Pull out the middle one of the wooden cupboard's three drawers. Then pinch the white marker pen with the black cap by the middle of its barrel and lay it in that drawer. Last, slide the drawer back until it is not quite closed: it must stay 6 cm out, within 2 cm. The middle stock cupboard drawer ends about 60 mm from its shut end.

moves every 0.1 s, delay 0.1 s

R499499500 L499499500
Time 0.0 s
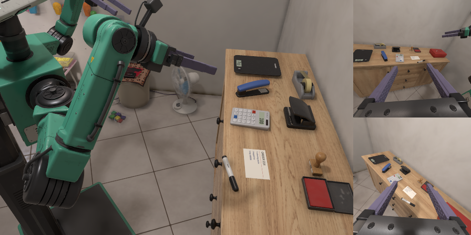C541 R515585394579548537550484415080e443609330 L455594493581536454463470412080e377638527

R499505500501500500500
R499515501503500501500
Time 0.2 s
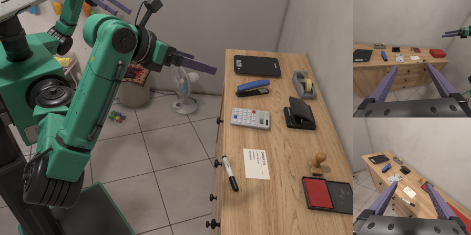C541 R515586395579548538550484415080e443609330 L455594493581536454463470412080e377637527

R499527502504499501500
R500537503505499502496
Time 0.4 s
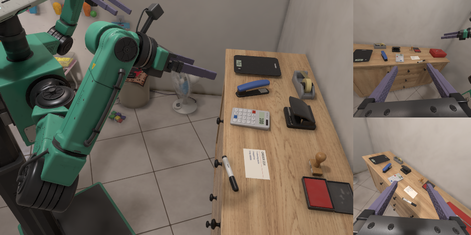C541 R516590395579548539550487415080e440611329 L455594493581536454463470412080e377637527

R501543504506500503500
R502548506506500503495
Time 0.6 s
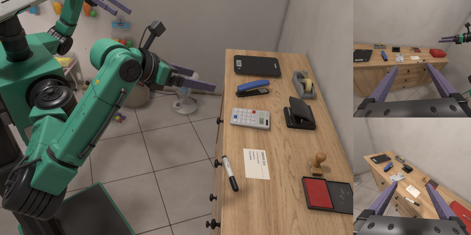C541 R516602396578547542551492414076e431616328 L455594493581536454463470412080e377637527

R503550508505500503500 L499500500
R504550509505500504500e485511501
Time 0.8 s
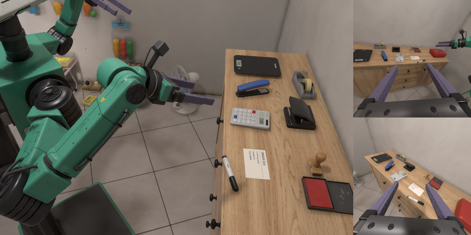C541 R517613398577547543551497414075e426619327 L455594493581536454463470412080e377637527

R504550510504501505500e493507501
R505550511502502505500e499499500
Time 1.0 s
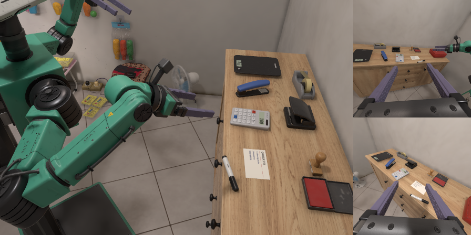C541 R518624400575548545550502414075e424621328 L455594493581536454463470412080e377638527

R506550512501502505500e507495500
R507549513500503505497e515493499
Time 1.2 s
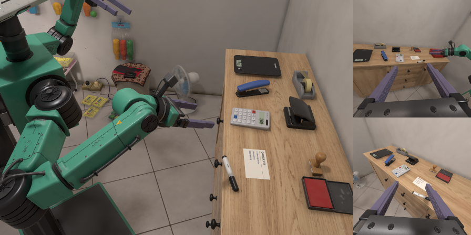C541 R520633402575550544549504413075e424620328 L455594493581536454463470412080e377638527

R508549513499504505500e523493499
R508548514499505505500e531497503
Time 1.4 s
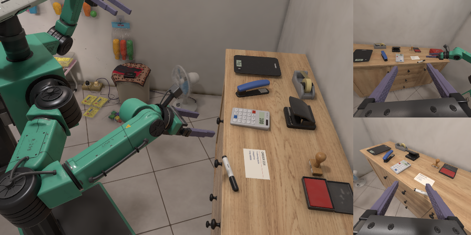C541 R522644405574553542547505412072e427619327 L455594493581536454463470412080e377637527

R508548515498506505500
R508547515497507505497
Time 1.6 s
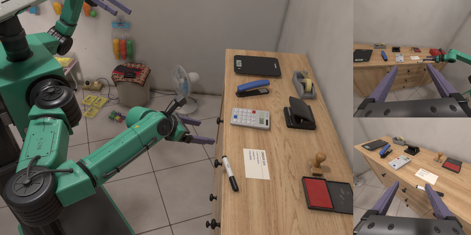C541 R524658410573557538542507410072e438618329 L455594493581536454463470412080e377637527

R507547516497508505500
R507544516496509504500
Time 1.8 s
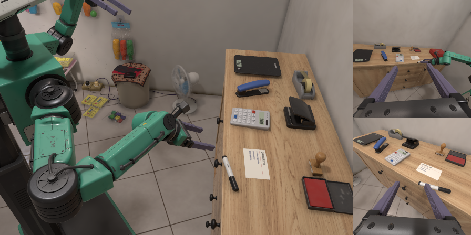C541 R526669413573560533537506407069e448618331 L455594493581536454463470412080e377637527

R506543517495510503500
R506543518495511503500
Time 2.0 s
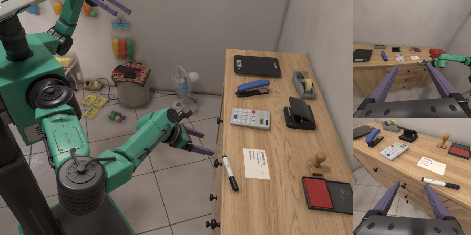C541 R527676416573562528532505405069e453618334 L455594493581536454463470412080e377637527

R505542519495512502500
R503542520494513501497
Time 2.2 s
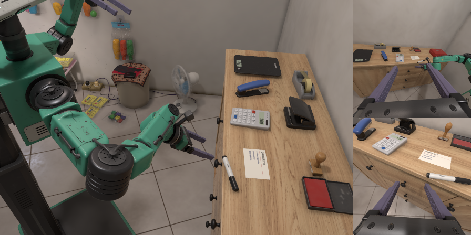C541 R528686420574565519524502403069e466617342 L455594493581536454464470412080e377637527

R502542521493514501500
R501541523492514501500
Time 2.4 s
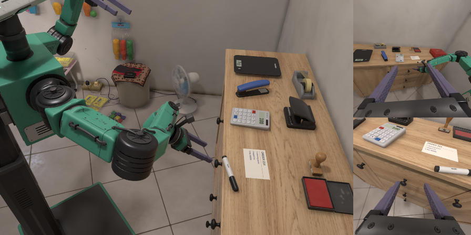C541 R529696425575566509515497401066e477617354 L455594493581536454464470412080e377637527

R499539523493514500500
R497536523493514499497e511525566
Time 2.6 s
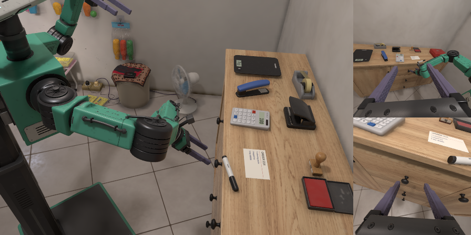C541 R530705430575566497504491400066e485621369 L455594493581536454464470412080e377637527

R497529519494511499500e503522555
R497521515496508500500
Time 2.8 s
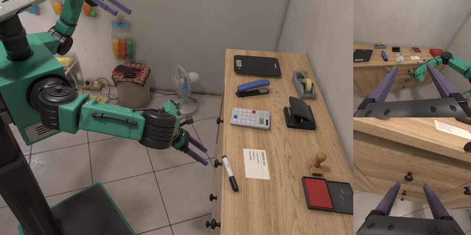C541 R529713435575565486494486401063e487627384 L455594493581536454464470412080e377637527

R497513509497505501500
R498506505
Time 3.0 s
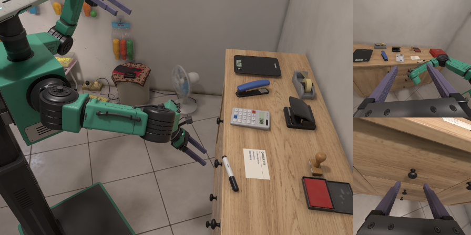C541 R529717438574564480488483402063e487631393 L455594493581536454463470412080e377637527

R499502502500501500500
R499501500
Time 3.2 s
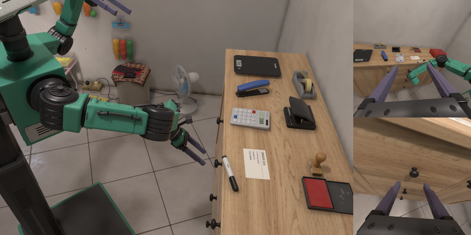C541 R529718439574564478487482402063e486632396 L455594493581536454463470412080e377637527

hold
hold
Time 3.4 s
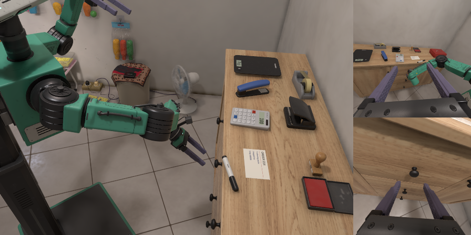C541 R528718439573564478487482403063e486633396 L455594493581536454463470412080e377637527

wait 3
R500498499
hold
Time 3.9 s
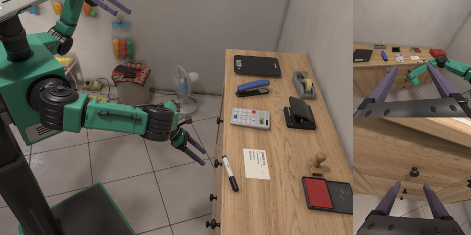C541 R528718439573564478487482402063e486633396 L455594493581536454463470412080e377637527

hold
R499499499
R499501499 L499501499
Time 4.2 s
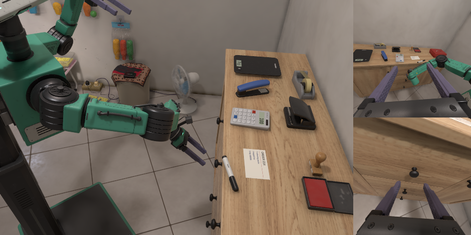C541 R529718439573564478487482402063e486632396 L455594493581536454463470412080e377637527

R499505499e500506501 L499504499e500506500
R499510500e500511501 L499510499e501511500
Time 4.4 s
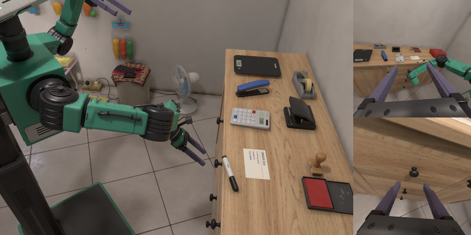C541 R528719438573564478487482402063e486633396 L455594493581536454463470412080e377638527

R500514500e500516501 L499515500e501516500
R500519500e500520501 L499519500e500520500
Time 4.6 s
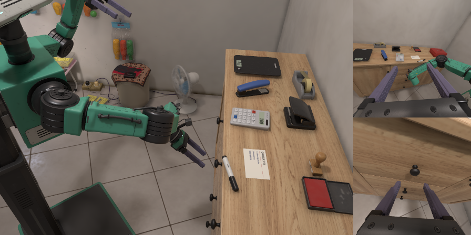C541 R528722438573564478487482402063e486635396 L455597493581536454463470412080e377640527

R499523499e499524501 L499523499e499524499
R499525499e498524502 L499526499e498525498
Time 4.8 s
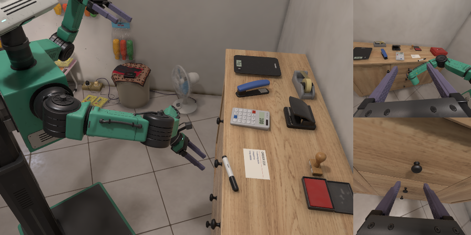C541 R528727439573564478487482402063e486639396 L455602493581536454463470412080e377644527

R500521500e499521502 L499521499e499521499
R500518500e500519501 L499518499e500519500
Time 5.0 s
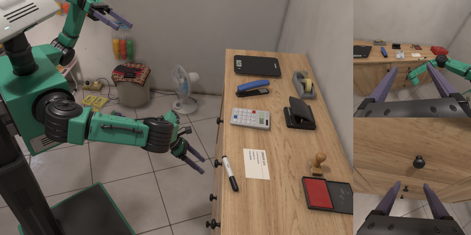C541 R528733439573564478487482403063e485647397 L455609493581536454463470412080e376652526

R499518499e500519501 L499519499e500519500
R499518499e500519500 L500519499e500519500
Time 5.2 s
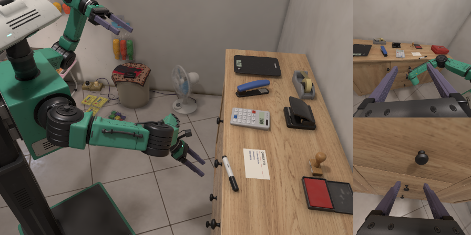C541 R528736439573564478487482403063e485649397 L455612493581536454463470412080e376654526

R500517499e500519500 L499517499e501518500
R500517499e500519500 L499516499e501518500
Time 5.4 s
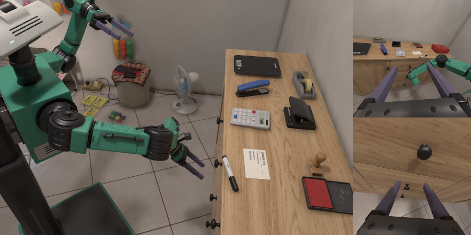C541 R528742438573564478487482403063e485655397 L455617493581536454463470412080e376661526

R499517500e500519501 L499517499e501518500
R499519500e500520501 L499519499e500520500
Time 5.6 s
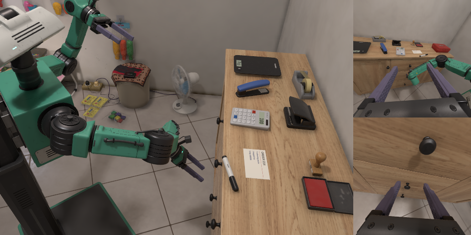C541 R528745438573564478487482403063e485657397 L455620493581536454463470412080e376663526

R500518499e500520501 L499519499e501520500
R500519499e500520500 L500519499e501520500
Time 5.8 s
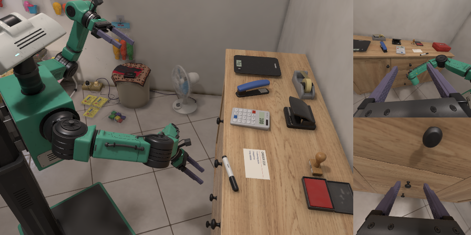C541 R528749438573564478487482402063e485662397 L455625493581536454463470412080e376667526

R499519500e500521501 L500519499e500520500
R499519500e500521501 L499519499e500520500
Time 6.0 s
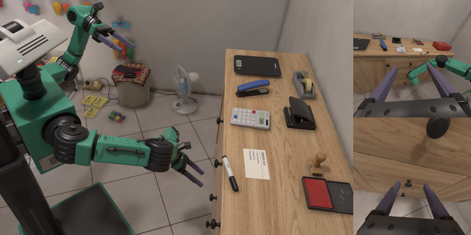C541 R528755438573564478487482403063e485668397 L455630493581536454463470412080e376674527

R500518499e500520500 L499519500e501520500
R500519499e500520500 L499519499e501520500
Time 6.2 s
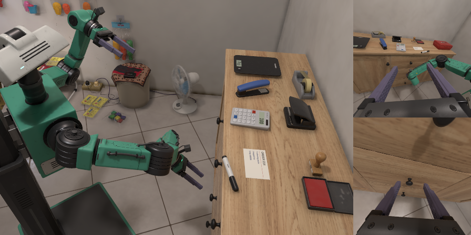C541 R528758438573564478487482403063e485670397 L455634493581536454463470412080e376676527

R499520500e500521501 L499520499e500521500
R499520500e500521501 L499520499e500521500
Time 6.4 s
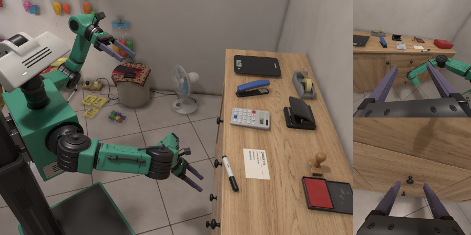C541 R528764438573564478487482402063e486677397 L455639493581536454463470412080e376683527

R500519500e500521501 L499519500e501521500
R500516499e500519499 L499517499e502518500
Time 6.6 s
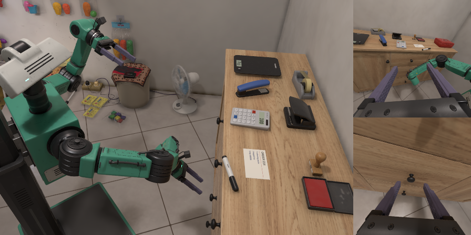C541 R528767438573564478487482402063e486679397 L455643493581536454463470412080e376685527

R500512499e501516498 L500512499e503514501
R500506500e501509500 L500506499e503508501
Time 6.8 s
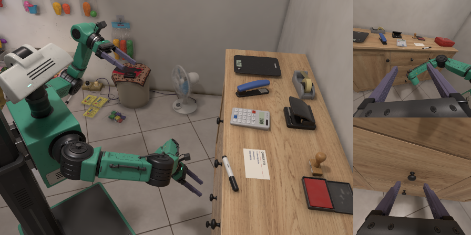C541 R528771438573564478487482402063e486685396 L455647493581536454463470412080e377690527

hold
hold
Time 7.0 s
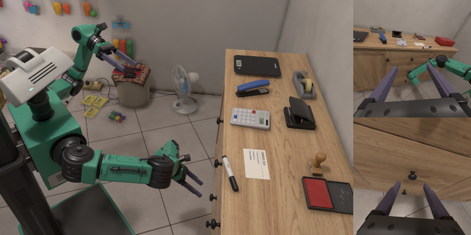C541 R529771438573564478487482403063e486686396 L455647493581536454463470412080e377691527

R507508496500500500497
R517516493500500500494
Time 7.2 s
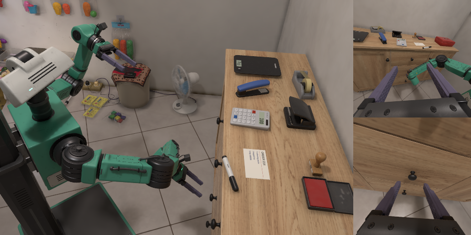C541 R529772438574564478487482402063e486686396 L455647493581536454463470412080e377691527

R523520492
R525521492500500500496
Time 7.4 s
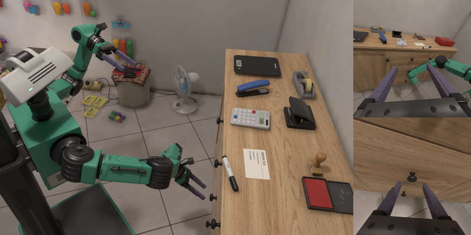C541 R535777436573564478486482403057e485689397 L455647493581536454463470412080e377691527

R522518493
R516513495
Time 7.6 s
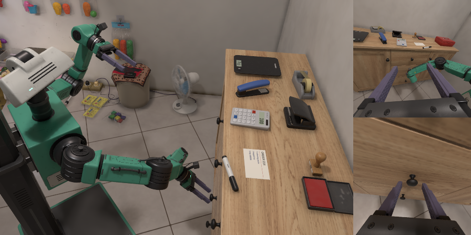C541 R539781435573564477486482403054e484690398 L455647493581536454463470412080e377691527

R509507496
R504503498
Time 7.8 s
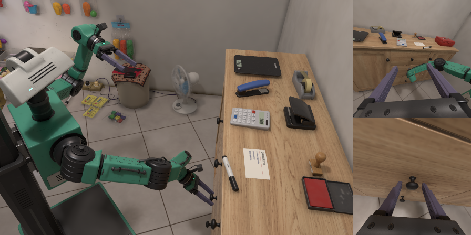C541 R543784434573564478486482403054e483693399 L455647493581536454463470412080e377691527

hold
R500500500500499500497
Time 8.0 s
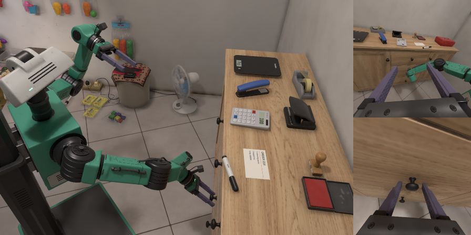C541 R543784434573564478486482403054e483693400 L455647493581536454463470412080e377691527

R500500499500499500460
R500499499500500500460
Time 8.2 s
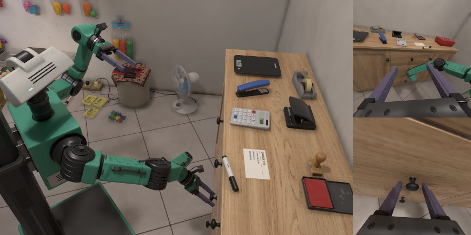C541 R543784434574564478487482403050e483693399 L455647493581536454463470412080e377691527

R499499500500500500460
R499499499500500500490
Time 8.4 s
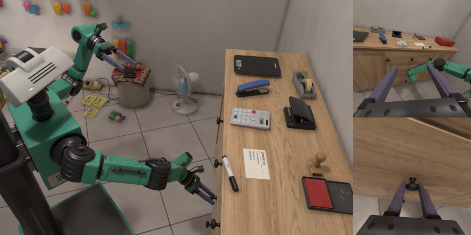C541 R543784434573564478487482403033e483693399 L455647493581536454463470412080e377691527

R498499500500500500490
R493499500500500500490
R485499502
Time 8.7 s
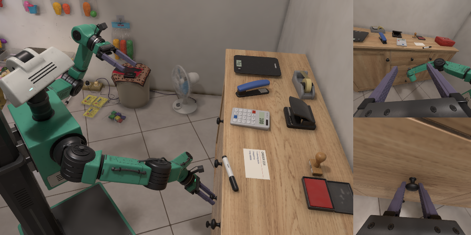C541 R543784434574564478487482403033e483693399 L455647493581536454463470412080e377691527

R473499503
R460499505
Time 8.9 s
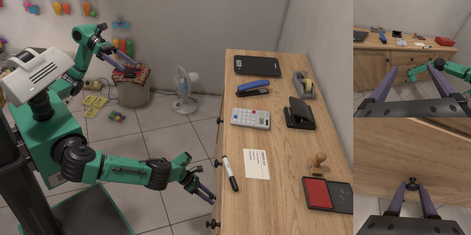C541 R542784434574564478487482403033e483693399 L455647493581536454463470412080e377691527

R452499507
R449499507500501500500
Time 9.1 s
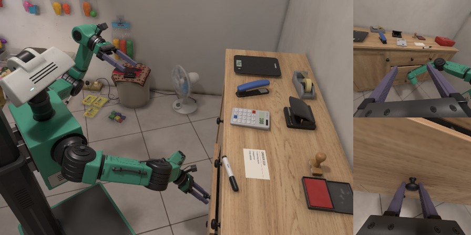C541 R533784435574564479487482402034e483693398 L455647493581536454463470412080e377691527

R447499507e496505510
R447499507e496501518
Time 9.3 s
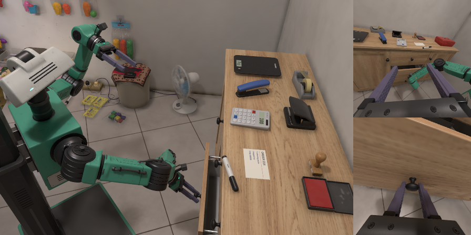C541 R523784437574564479487482402034e483693399 L455647493581536454463470412080e377691527

R448499507e494504520
R448499507e492507518
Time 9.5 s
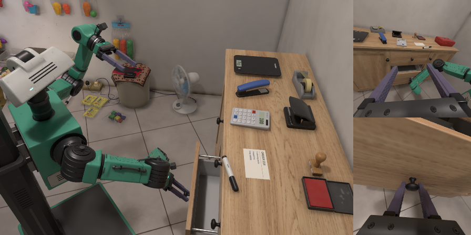C541 R511784438574564479487482402034e482694403 L455647493581536454463470412080e377691527

R450500506e491505522
R455500505e490505522
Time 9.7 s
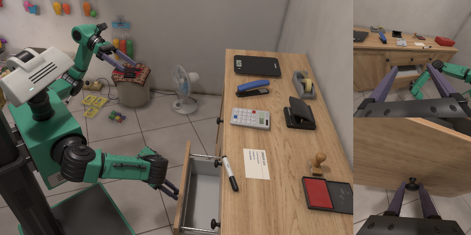C541 R497784440574564478487482403034e479696410 L455647493581536454463470412080e377691527

R464500504500500501500e490506516
R472500503e492504513
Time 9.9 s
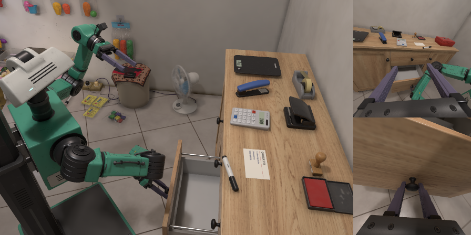C541 R488784442574563478487482403034e476697414 L455647493581536454463470412080e377691527

R482500501e495500511
R489500500500500501524e497499507
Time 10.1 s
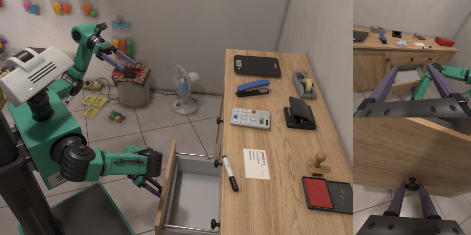C541 R484784442574564478487482403033e476698415 L455647493581536454463470412080e377691527

Re499499503
R498500499
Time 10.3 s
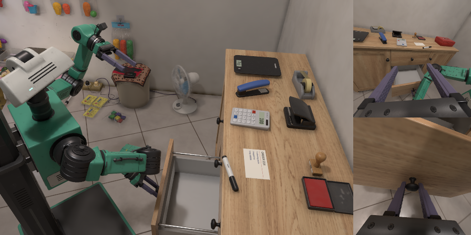C541 R481784443574564478487482403033e475697417 L455647493581536454463470412080e377691527

hold
hold
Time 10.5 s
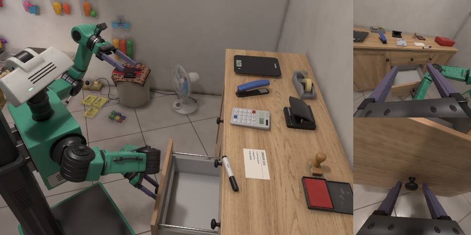C541 R481784442574564478487482403057e475697417 L455647493581536454463470412080e377691527

hold
hold
hold
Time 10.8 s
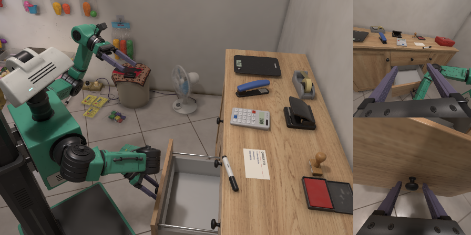C541 R481784442573564478487482403057e475697417 L455647493581536454463470412080e377691527

hold
R494492499
R488483499500500501500
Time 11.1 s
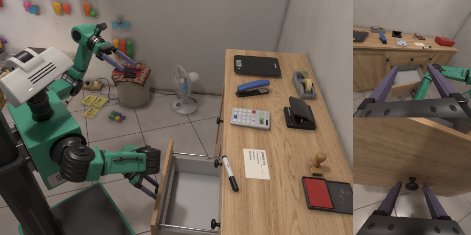C541 R481784442573564478487482403057e475697417 L455647493581536454463470412080e377691527

R485473496500501503500
R485464492500502504497e512479495
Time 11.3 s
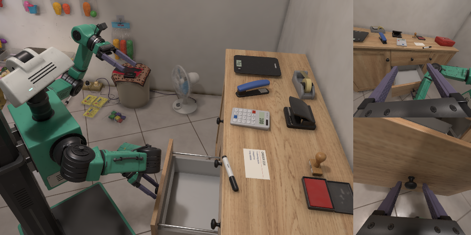C541 R478781442573565478487482403057e476696417 L455647493581536454463470412080e377691527

R488456487501502505500e516469492
R492451483500503506500e517461490
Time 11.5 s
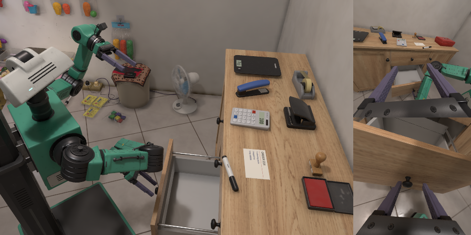C541 R474771440570568478487482403054e480687415 L455647493581536454463470412080e377691527

R497449482500505506500e517459483 L499500499
R501448481500506506500e513456479
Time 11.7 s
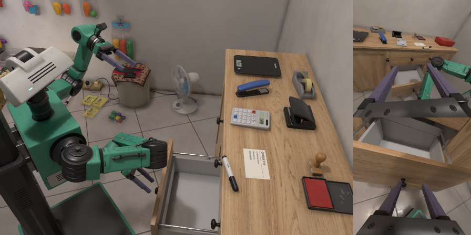C541 R473760436566572477486482403054e484678411 L455647493581536454463470412080e377691527

R505448481500507505500e510452476 Le500499500
R509448482501509503500e506450471
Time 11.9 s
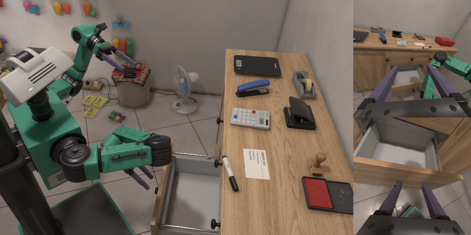C541 R474748432561575475482482403054e487668406 L455647493581536454463470412080e377691527

R513449482501511502500e500451468
R517450483500512501497e496458465
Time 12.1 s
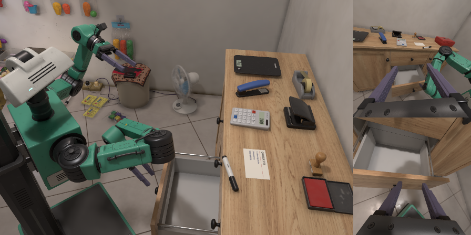C541 R476737429558577472476483404054e487657398 L455647493581536454463470412080e377691527

R520450484500514500500e492464465
R523451485501515499500e489471467
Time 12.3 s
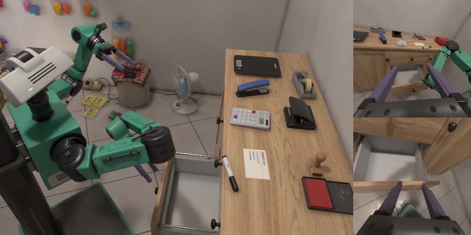C541 R480726425554577467468483407054e485649390 L455647493581536454463470412080e377691527

R526452486501516497500e490480470
R529454486500517497500e488481477
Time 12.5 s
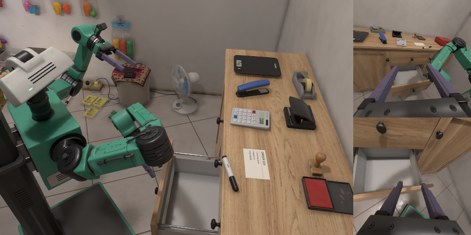C541 R484718423552577463460484410051e484646386 L455647493581536454463470412080e377691527

R531455487500518496500e489483483
R533456487500518495500e492489489
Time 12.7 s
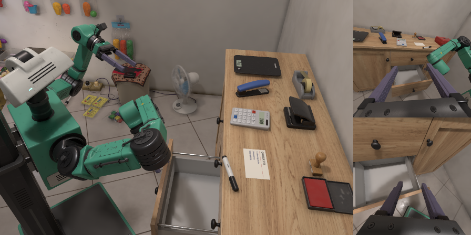C541 R492706419547576455446485417051e481640378 L455647493581536454463470412080e377691527

R535459486499519495500e493489495
R537461486499519495497e490484501
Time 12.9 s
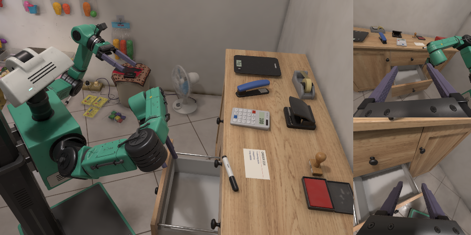C541 R497699418544575451437487423051e480639377 L455647493581536454463470412080e377691527

R539463486500518495500e489481506
R540465485500517494500e491483509
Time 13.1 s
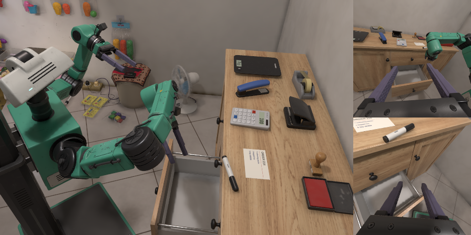C541 R505690415538574444426488434051e478636377 L455647493581536454463470412080e377691527

R543469484500516494500e496489513
R545473483500516494500e500495516
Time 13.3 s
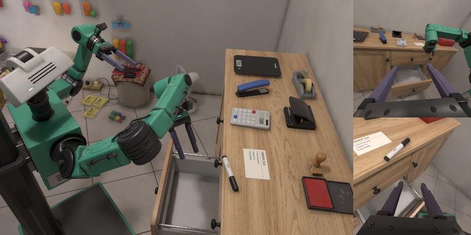C541 R514683412533573440418491444048e476632378 L455647493581536454463470412080e377691527

R544478483501514495500
R541483485501511495500
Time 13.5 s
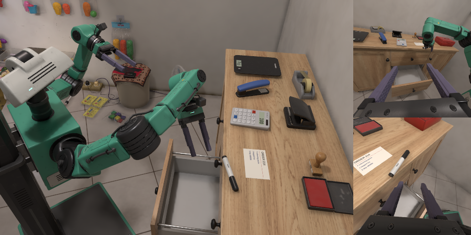C541 R526676407526572436410495457048e476631383 L455647493581536454463470412080e377691527

R534489488500508496500
R525493491500505497497
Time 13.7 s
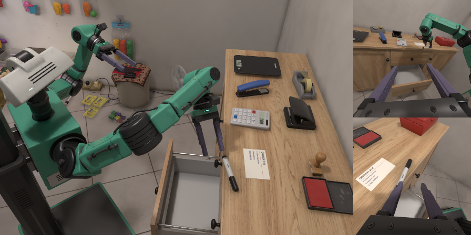C541 R533673405523572435407497463048e477632385 L455647493581536454463470412080e377691527

R515496494500503497500
R507498497
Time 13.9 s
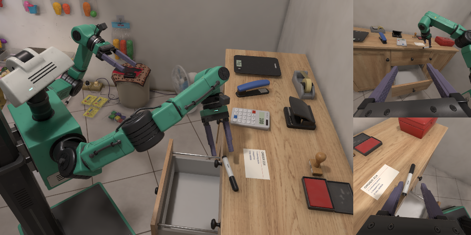C541 R539672403521572434405498468048e478633389 L455647493581536454463470412080e377691527

R503498499500500499500
hold
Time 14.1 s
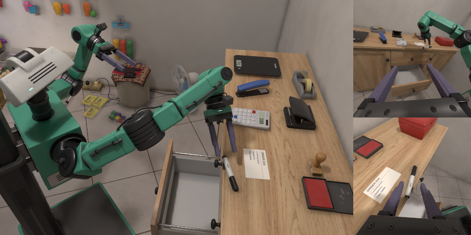C541 R541671403521572434405500469045e478633390 L455647493581536454463470412080e377691527

hold
hold
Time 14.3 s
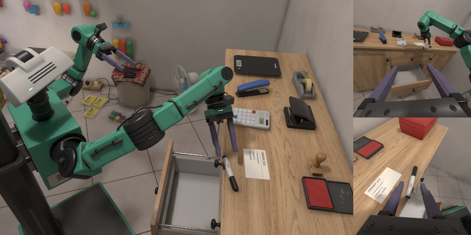C541 R541671403521572434405500469045e478633390 L455647493581536454463470412080e377691527

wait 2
R500509495
R502518490500501500496
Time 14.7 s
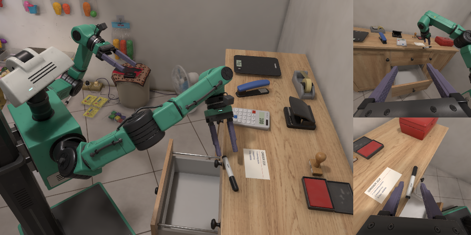C541 R541671403522572434405500469045e478633390 L455647493581536454463470412080e377691527

R503523486
R503524486500501500494
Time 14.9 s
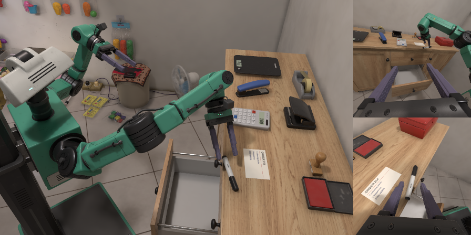C541 R542677400521572434405500469045e479636387 L455647493581536454463470412080e377691527

R502520489
R501514493e504509493
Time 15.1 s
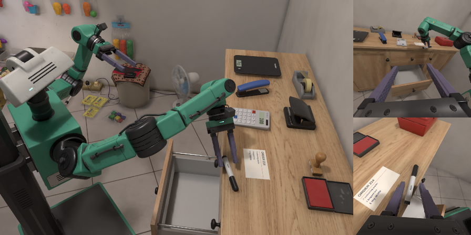C541 R542681398521572434405500470039e480636385 L455647493581536454463470412080e377691527

R500507496e503507495
R500503498
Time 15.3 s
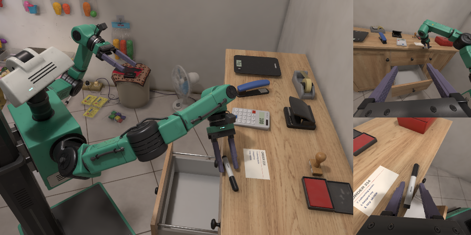C541 R543685396521572434405500470039e481639383 L455647493581536454463470412080e377691527

hold
hold
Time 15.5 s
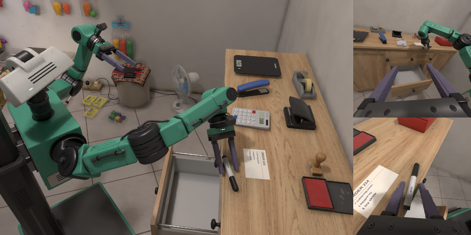C541 R543685396521572434405500470039e481639383 L455647493581536454463470412080e377691527

R499499499500500500472
hold
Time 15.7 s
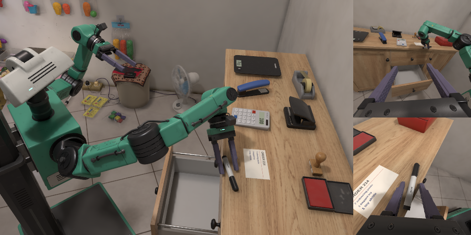C541 R543685396521572434405500470039e481639383 L455647493581536454463470412080e377691527

hold
hold
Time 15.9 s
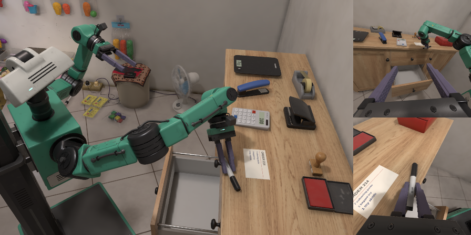C541 R543685395521572434405500470016e481639383 L455647493581536454463470412080e377691527

hold
R499493500500500500495
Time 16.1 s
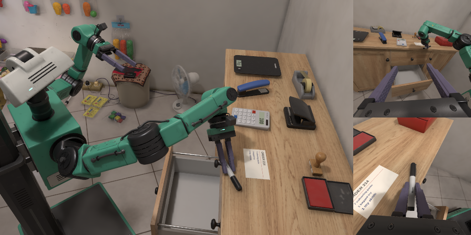C541 R543685395521572434405500470016e481639383 L455647493581536454463470412080e377691527

R499486500
R499480500
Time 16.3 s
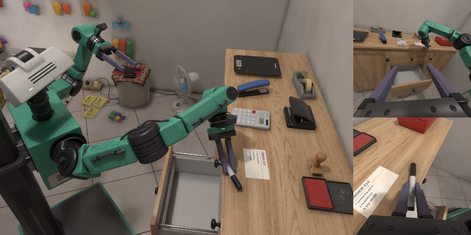C541 R543683395521572434405500470016e481639383 L455647493581536454463470412080e377691527

R499478499
R499482499
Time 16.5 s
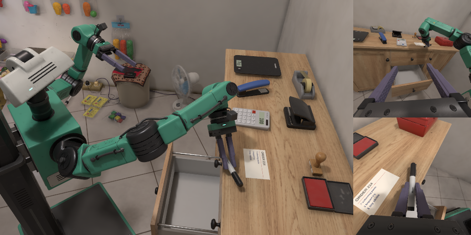C541 R543679395520572434405500470016e480637384 L455647493581536454463470412080e377691527

R499488500
R499494500
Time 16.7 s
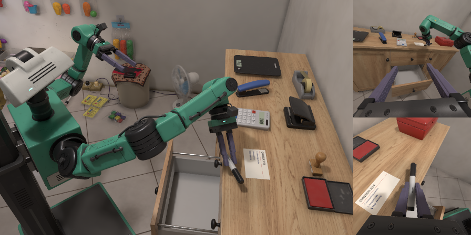C541 R543675395521572434405500470016e479636385 L455647493581536454463470412080e377691527

hold
hold
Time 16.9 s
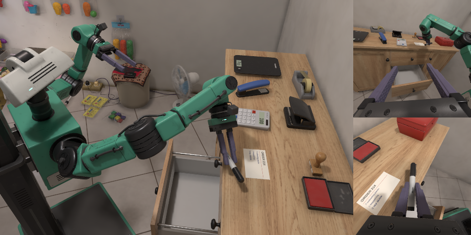C541 R543675395521572434405500470016e479636385 L455647493581536454463470412080e377691527

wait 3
R498500500
hold
hold
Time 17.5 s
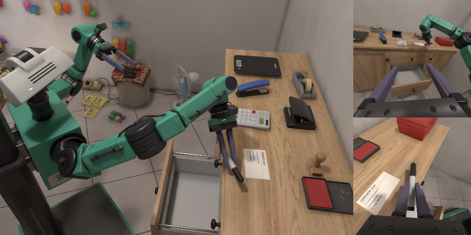C541 R543675396521572434405500470016e479636385 L455647493581536454463470412080e377691527

hold
R494497504500496499500
R488496510501491499500
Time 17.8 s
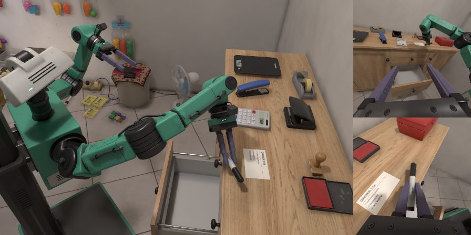C541 R543675396521572434405500470016e479636385 L455647493581536454463470412080e377691527

R481495517502487499500
R476496522503485499500
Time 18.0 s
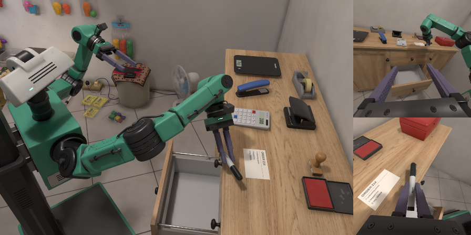C541 R540674399528572437408501461016e477634379 L455647493581536454463470412080e377691527

R473499527504484499500
R472502530505483499500
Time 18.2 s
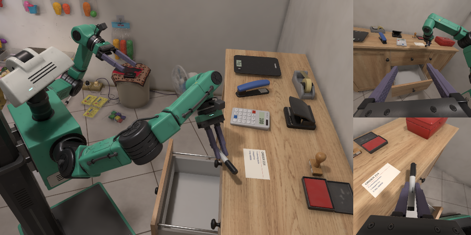C541 R534674404536573442413503450016e476633376 L455647493581536454463470412080e377691527

R473505531505483499500
R475508530505483500500
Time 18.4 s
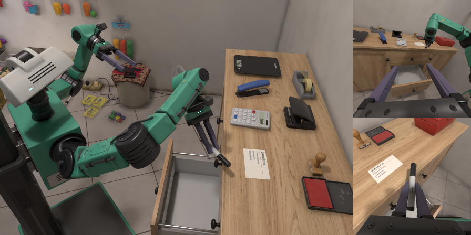C541 R528674411545574450421507439016e475633373 L455647493581536454463470412080e377691527

R478510528505483501500e497500495
R481512526504482501500
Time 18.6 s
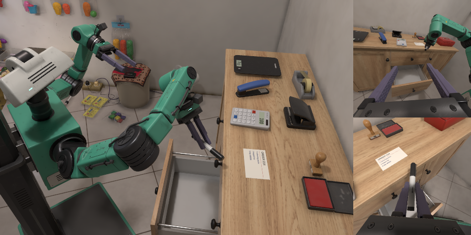C541 R523676417551576459430509430016e474633372 L455647493581536454463470412080e377691527

R483513525503482501500
R486514524503482501500
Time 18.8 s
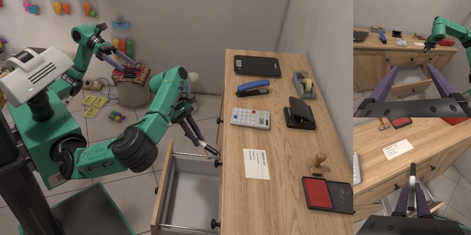C541 R519679423555577468440510421016e474634371 L455647493581536454463470412080e377691527

R488516522502482501500
R490517521502482501500
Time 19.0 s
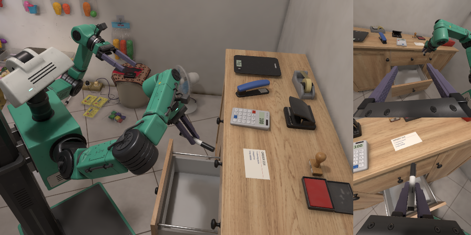C541 R516683428559578477451511413016e475635370 L455647493581536454463470412080e377691527

R492518520502481501500
R493520519501481501500
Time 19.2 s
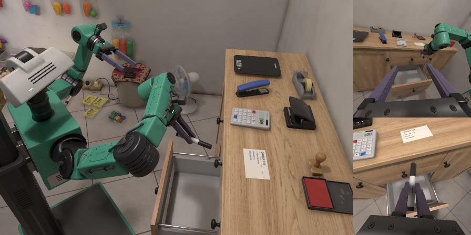C541 R514687433561578486464512408016e475637369 L455647493581536454463470412080e377691527

R495521518500482500500e507514495
R497522517500482500500
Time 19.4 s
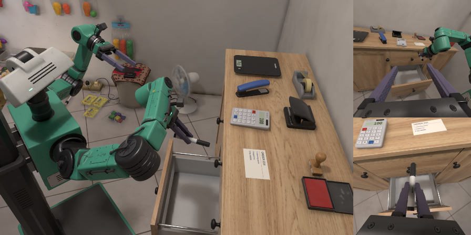C541 R513691437562579495477512403016e477640368 L455647493581536454463470412080e377691527

R499524517500482500500
R500526516500482500500
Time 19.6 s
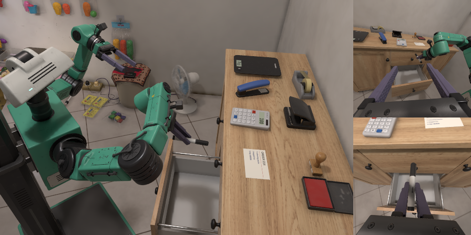C541 R512697441562579504491512401016e478642367 L455647493581536454463470412080e377691527

R502528515500481499500
R504530514500481498500e505519494
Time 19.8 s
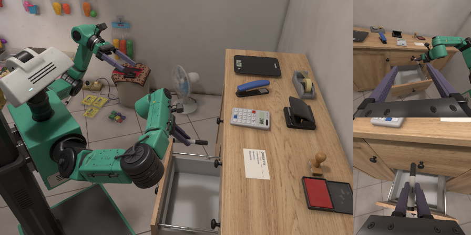C541 R512701444561579510501511401016e479644367 L455647493581536454463470412080e377691527

R505534513499482498500e506520496
R507537513499482498500e506521497
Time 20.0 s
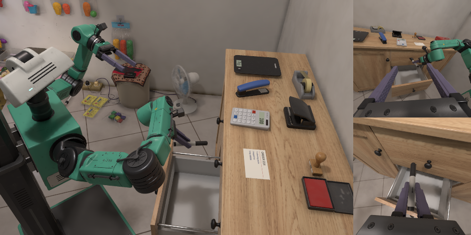C541 R514710448560578520519511402016e480650365 L455647493581536454463470412080e377691527

R510539512499482497500e505522497
R513542511499482496500
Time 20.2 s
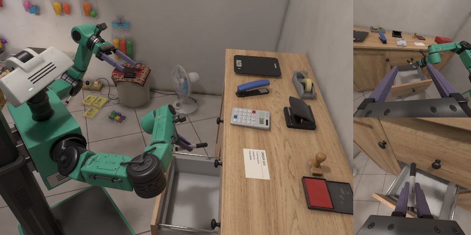C541 R515719451558577527532509406016e482655365 L455647493581536454463470412080e377691527

R514545509499482496500e505523502
R515548508499482496500e505520503
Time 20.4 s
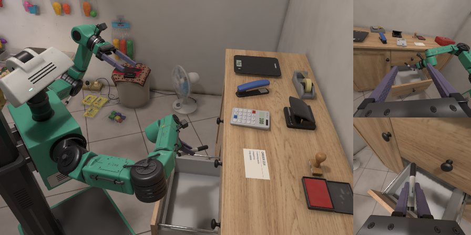C541 R518726453556576532542508409016e482657365 L455647493581536454463470412080e377691527

R516549506500482496500e505520506
R515549505500483496500e505519508
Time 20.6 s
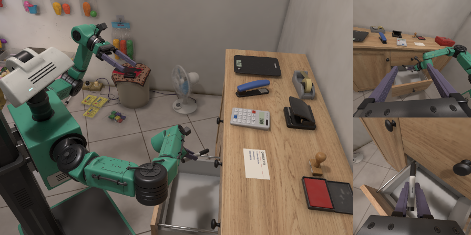C541 R522739456553575541557505418016e484663367 L455647493581536454463470412080e377691527

R514549503500483496500e506521511
R514550502499483497500e505522515
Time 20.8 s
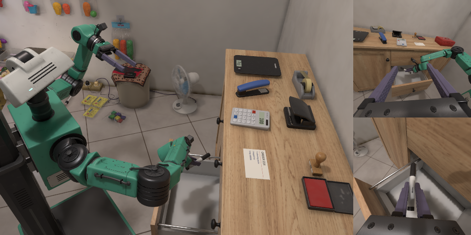C541 R525750457549573547567503426016e485668369 L455647493581536454463470412080e377691527

R512551502500483498500e507518524
R511551501500484498500e508512536
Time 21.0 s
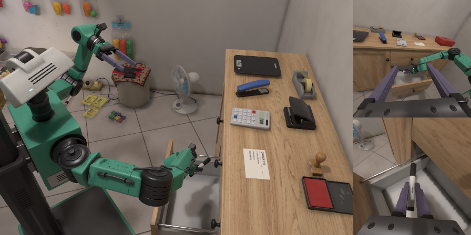C541 R528762457543573553576501436016e486672374 L455647493581536454463470412080e377691527

R510550500500490498500e505521536
R509549499500496499500
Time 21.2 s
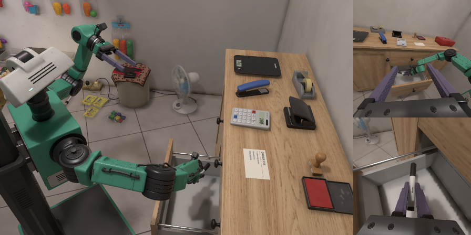C541 R529770458539572557582501443016e487673379 L455647493581536454463470412080e377691527

R506547498
R503542499
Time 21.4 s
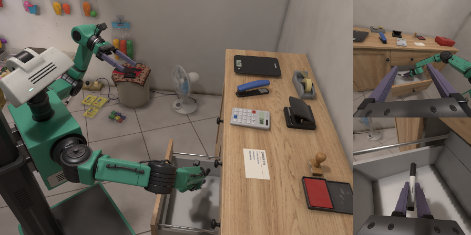C541 R531784458537572559585500447016e487684388 L455647493581536454463470412080e377691527

R500533499
R499525499
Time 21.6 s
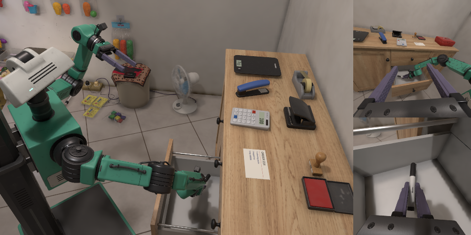C541 R532791457537572559585500447016e486687391 L455647493581536454463470412080e377691527

R499516499
R499509499
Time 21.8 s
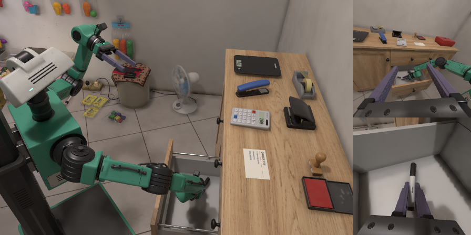C541 R531798457537572559584500446016e483694394 L455647493581536454463470412080e377691527

R500504500
R500502500500500499526
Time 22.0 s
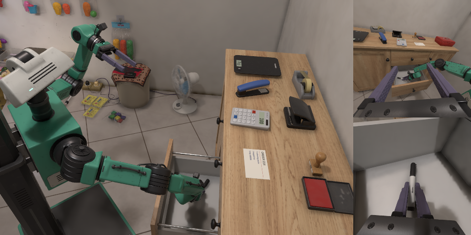C541 R531800457537572558584500446016e483695394 L455647493581536454463470412080e377691527

hold
hold
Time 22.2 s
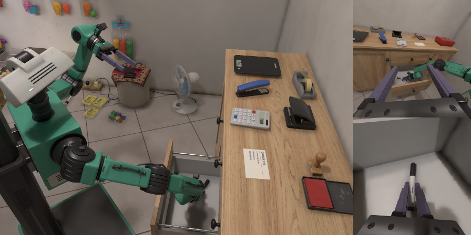C541 R531800457538572558584500446016e482696395 L455647493581536454463470412080e377691527

hold
hold
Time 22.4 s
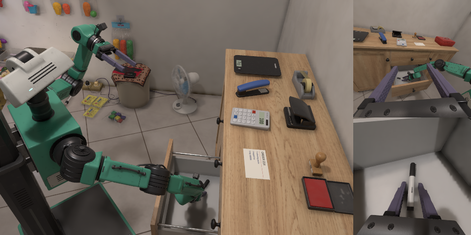C541 R532800457538572558584499446042e482696395 L455647493581536454463470412080e377691527

R499499500
hold
hold
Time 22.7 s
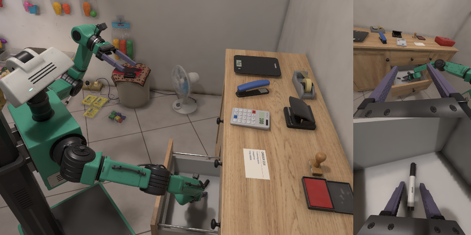C541 R531800457538572558584500446042e482696395 L455647493581536454463470412080e377691527

R500490501500501500500
R500480501
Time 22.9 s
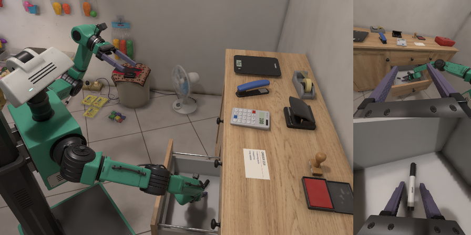C541 R531799458538572558584500446042e483694394 L455647493581536454463470412080e377691527

R499468501499502501500
R497459502498504502500
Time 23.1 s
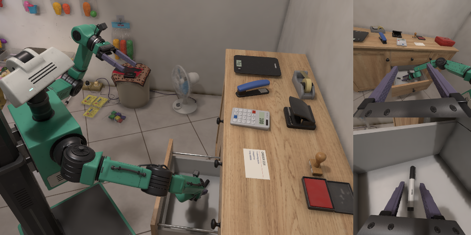C541 R531792458538572557583500445042e485689390 L455647493581536454463470412080e377691527

R494453501498505502500
R490450500498506502503e503470472
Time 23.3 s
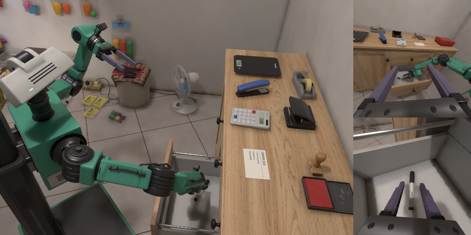C541 R531782458540574554581500441042e487682384 L455647493581536454463470412080e377691527

R486449499497507503500e500471474
R482450499497508503505e498475477
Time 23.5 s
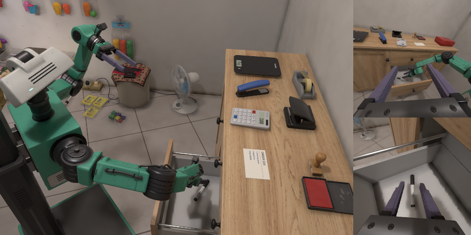C541 R528771458541576551578500437042e487676377 L455647493581536454463470412080e377691527

R478453497497509503500e496480479
R475455496497511503500e496483483
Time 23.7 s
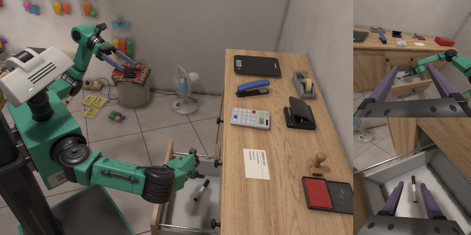C541 R523761457543578546573500432047e486671372 L455647493581536454463470412080e377691527

R470458496497512503500e495485488
R465462495497513503505e498488495
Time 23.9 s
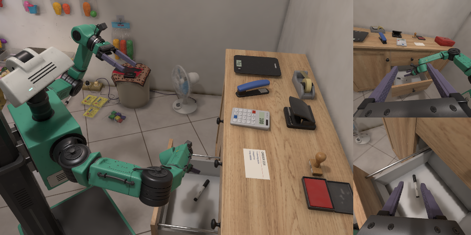C541 R519754456544579542569500427047e485669370 L455647493581536454463470412080e377691527

R460469493497515503500
R456476493497516502503
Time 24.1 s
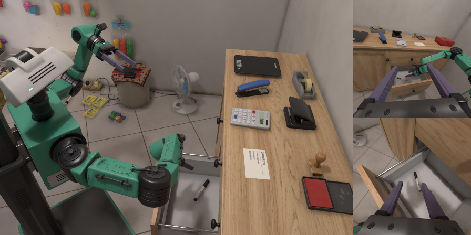C541 R508744455547581534559500419052e485666368 L455647493581536454463470412080e377691527

R454485494498516500500
R455494494499516499500
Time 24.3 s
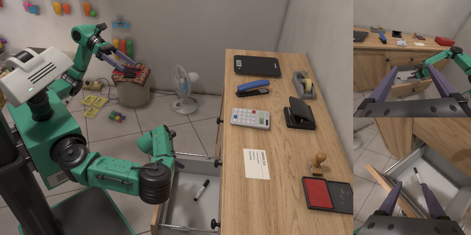C541 R501741453550582529551499414055e485665370 L455647493581536454463470412080e377691527

R457504494499515498500e509502542
R458512493499515497505e508509551
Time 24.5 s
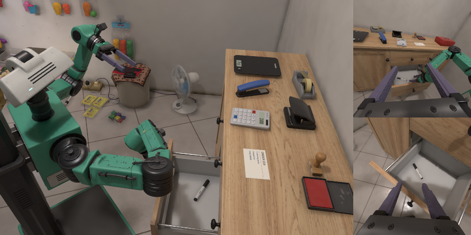C541 R491741452553581523541498409055e487665376 L455647493581536454463470412080e377691527

R461520493500515495500e503519557 Le500499500
R462527494500515494500
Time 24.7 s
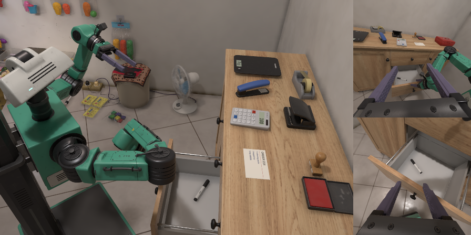C541 R482744451558580516530497405060e488666386 L455647493581536454463470412080e377691527

R466534494500515493500e488536560
R471539494500515492500e480532560
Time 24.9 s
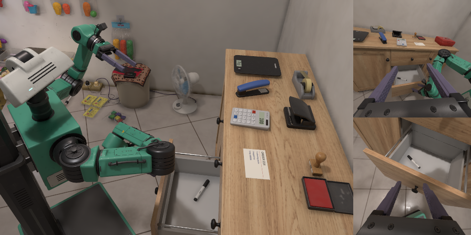C541 R474751449563577509519496402060e488673399 L455647493581536454463470412080e377691527

R480543493500515492500e475531550
R490545493500515493500e475535531
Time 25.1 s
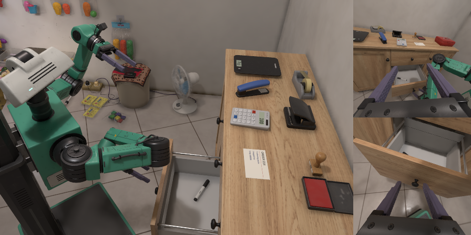C541 R468763447570571499504494400060e480684417 L455647493581536454463470412080e377691527

R505542492500514494500
R518536491500512495500
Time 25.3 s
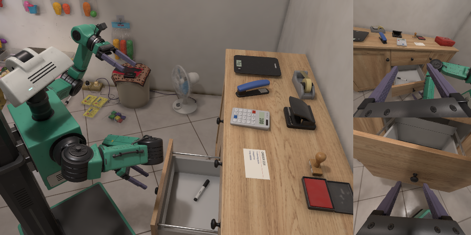C541 R469772446574567491493494400060e476691421 L455647493581536454463470412080e377691527

R523527492501507498500
R523520494501502500496
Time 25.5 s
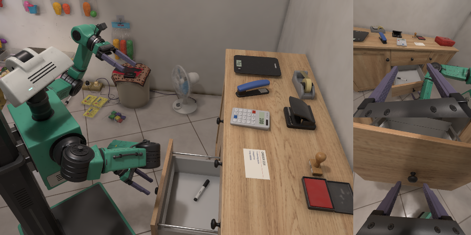C541 R473778445575565486487494401060e475693420 L455647493581536454463470412080e377691527

R519514496
R514510497500499500496
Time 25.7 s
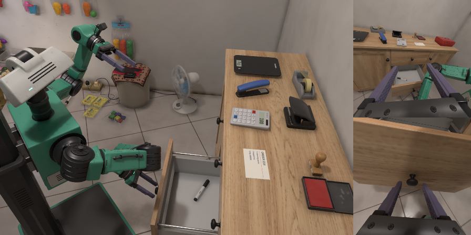C541 R478782443574565486486495401056e476695418 L455647493581536454463470412080e377691527

R508506498
R504503499
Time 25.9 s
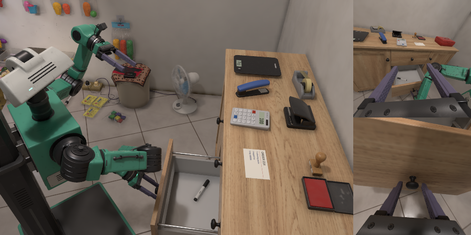C541 R480784443575565487487495401052e476695417 L455647493581536454463470412080e377691527

hold
hold
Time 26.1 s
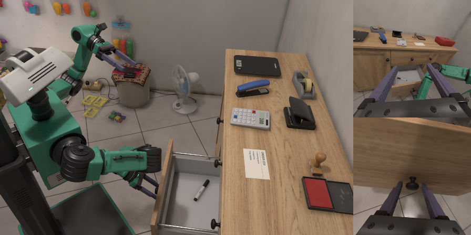C541 R481784443575565487487495401052e476695417 L455647493581536454463470412080e377691527

R500499499500500501460
R500499499500500500460
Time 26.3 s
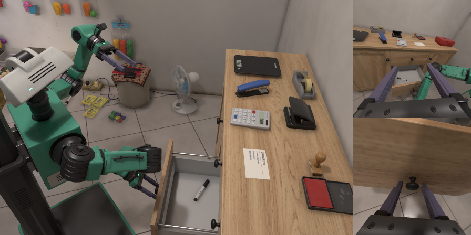C541 R481784443574566487487495401034e476695417 L455647493581536454463470412080e377691527

R500499499500500500490
R500499499500500500490
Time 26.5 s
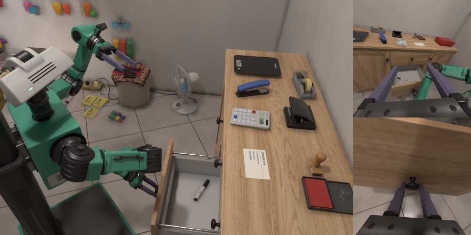C541 R481784443574566487487495401034e476695417 L455647493581536454463470412080e377691527

R502499499500500500490
R508499498
R518499497
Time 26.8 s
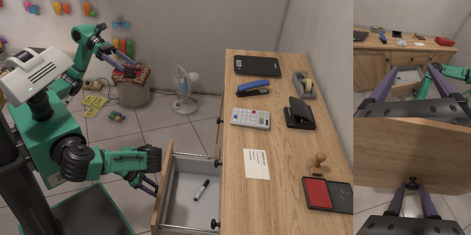C541 R482784443574566487487495401034e477695416 L455647493581536454463470412080e377691527

R531499495
R540499494
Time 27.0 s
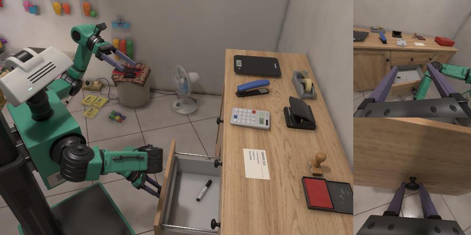C541 R487784442574566487487494401034e479693414 L454647493581536454463470412080e377691527

R549499492
R554499492
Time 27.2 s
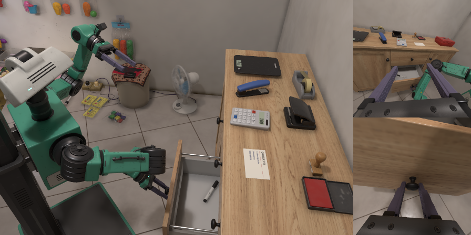C541 R497784441573566487487494401034e481690410 L455647493581536454463470412080e377691527

R555499492
R551499492
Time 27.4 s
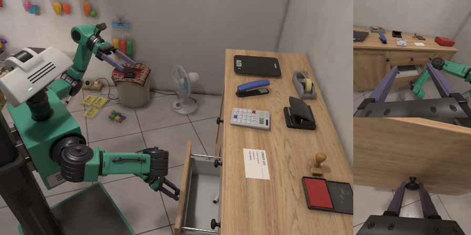C541 R510784439574566486487494401034e483688406 L455647493581536454463470412080e377691527

R543499493
R535499495e502496496
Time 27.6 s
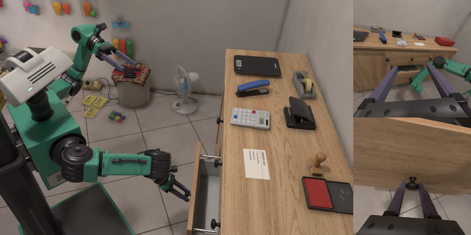C541 R520784438574566486487494401034e484687403 L455647493581536454463470412080e377691527

R525499496 L500499499
R517499498
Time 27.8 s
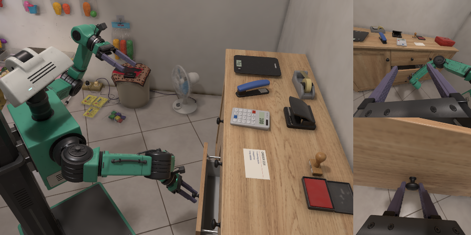C541 R524784437574566486487494401034e485686403 L455647493581536454463470412080e377691527

R509499499
R505499499501500499524
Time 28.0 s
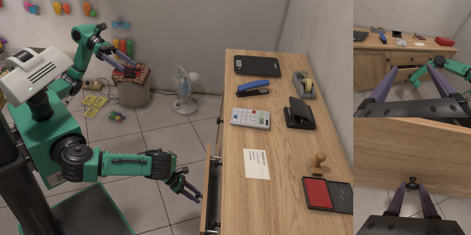C541 R527784437574566486487494401034e485686403 L455647493581536454463470412080e377691527

R502499500
hold
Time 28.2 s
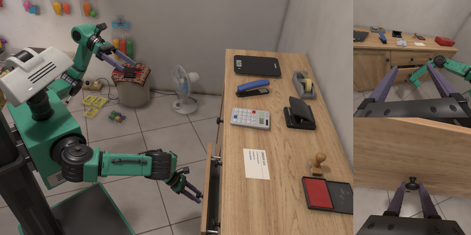C541 R528784436574566486487494401036e485686403 L455647493581536454463470412080e377691527

hold
R498499500501500500504
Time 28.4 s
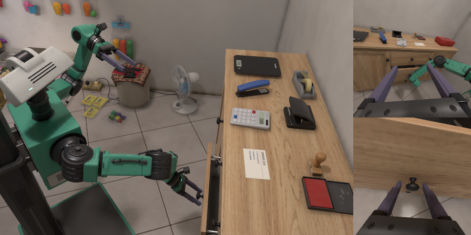C541 R528784437574566486487494401058e485686403 L455647493581536454463470412080e377691527

R491495501
R484490502500500499505
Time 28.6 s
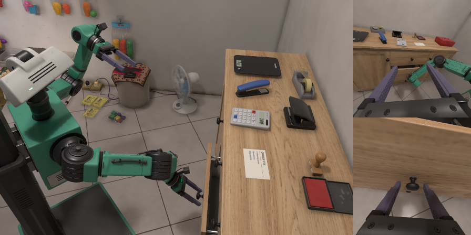C541 R527784437574566487487495401062e485685402 L455647493581536454463470412080e377691527

R476485504
R471483505500500500504
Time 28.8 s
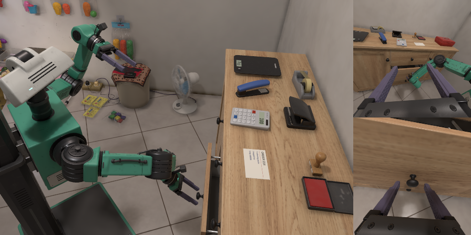C541 R522781438574565487487495401067e485684402 L455647493581536454463470412080e377691527

R472483504
R476486503500501500505
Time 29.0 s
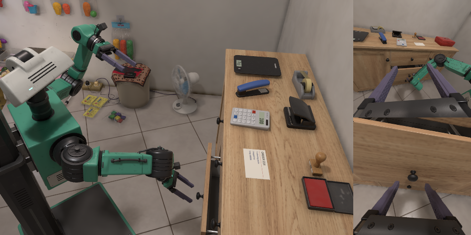C541 R515777439574566487487495401071e486682402 L455647493581536454463470412080e377691527

R484491503
R490495502
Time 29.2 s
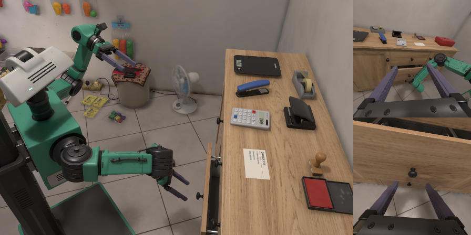C541 R512775439574566487487495401076e486681402 L455647493581536454463470412080e377691527

R495497500
hold
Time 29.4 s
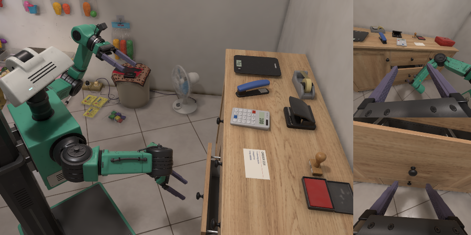C541 R510774440574566486486495401076e486681403 L455647493581536454463470412080e377691527

hold
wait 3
R501500500
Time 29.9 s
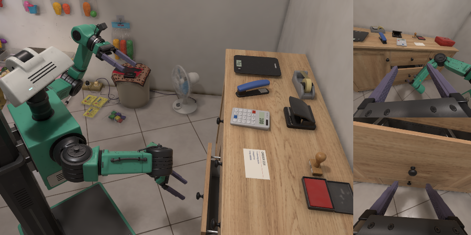C541 R510774439574566486486495401076e486681403 L455647493581536454463470412080e377691527

hold
hold
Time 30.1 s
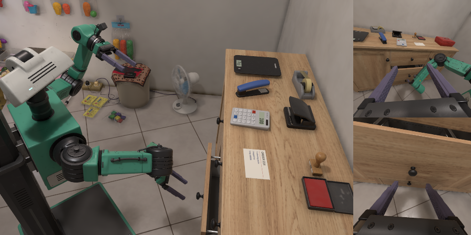C541 R511774440574566486486495401076e486681403 L455647493581536454463470412080e377691527

hold
hold
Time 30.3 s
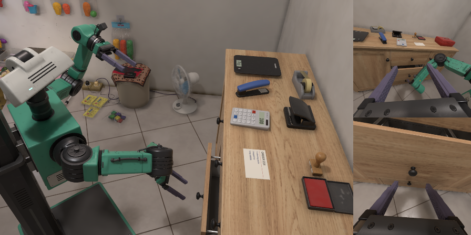C541 R511774440574566486486495401076e486681403 L455647493581536454463470412080e377691527

hold
hold
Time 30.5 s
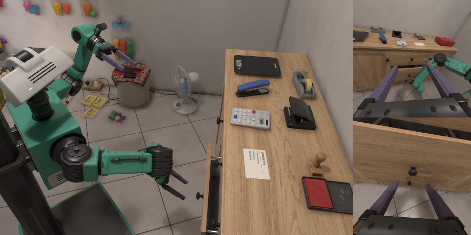C541 R511774440574566486486495401076e486681403 L455647493581536454463470412080e377691527

hold
hold
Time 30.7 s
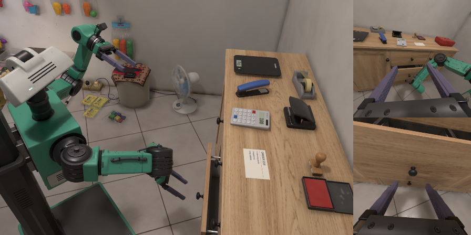C541 R511774440574566486486495401076e486681403 L455647493581536454463470412080e377691527

hold
hold
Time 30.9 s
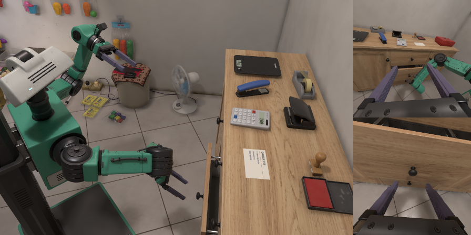C541 R511774440574566486486495401076e486681403 L455647493581536454463470412080e377691527

done
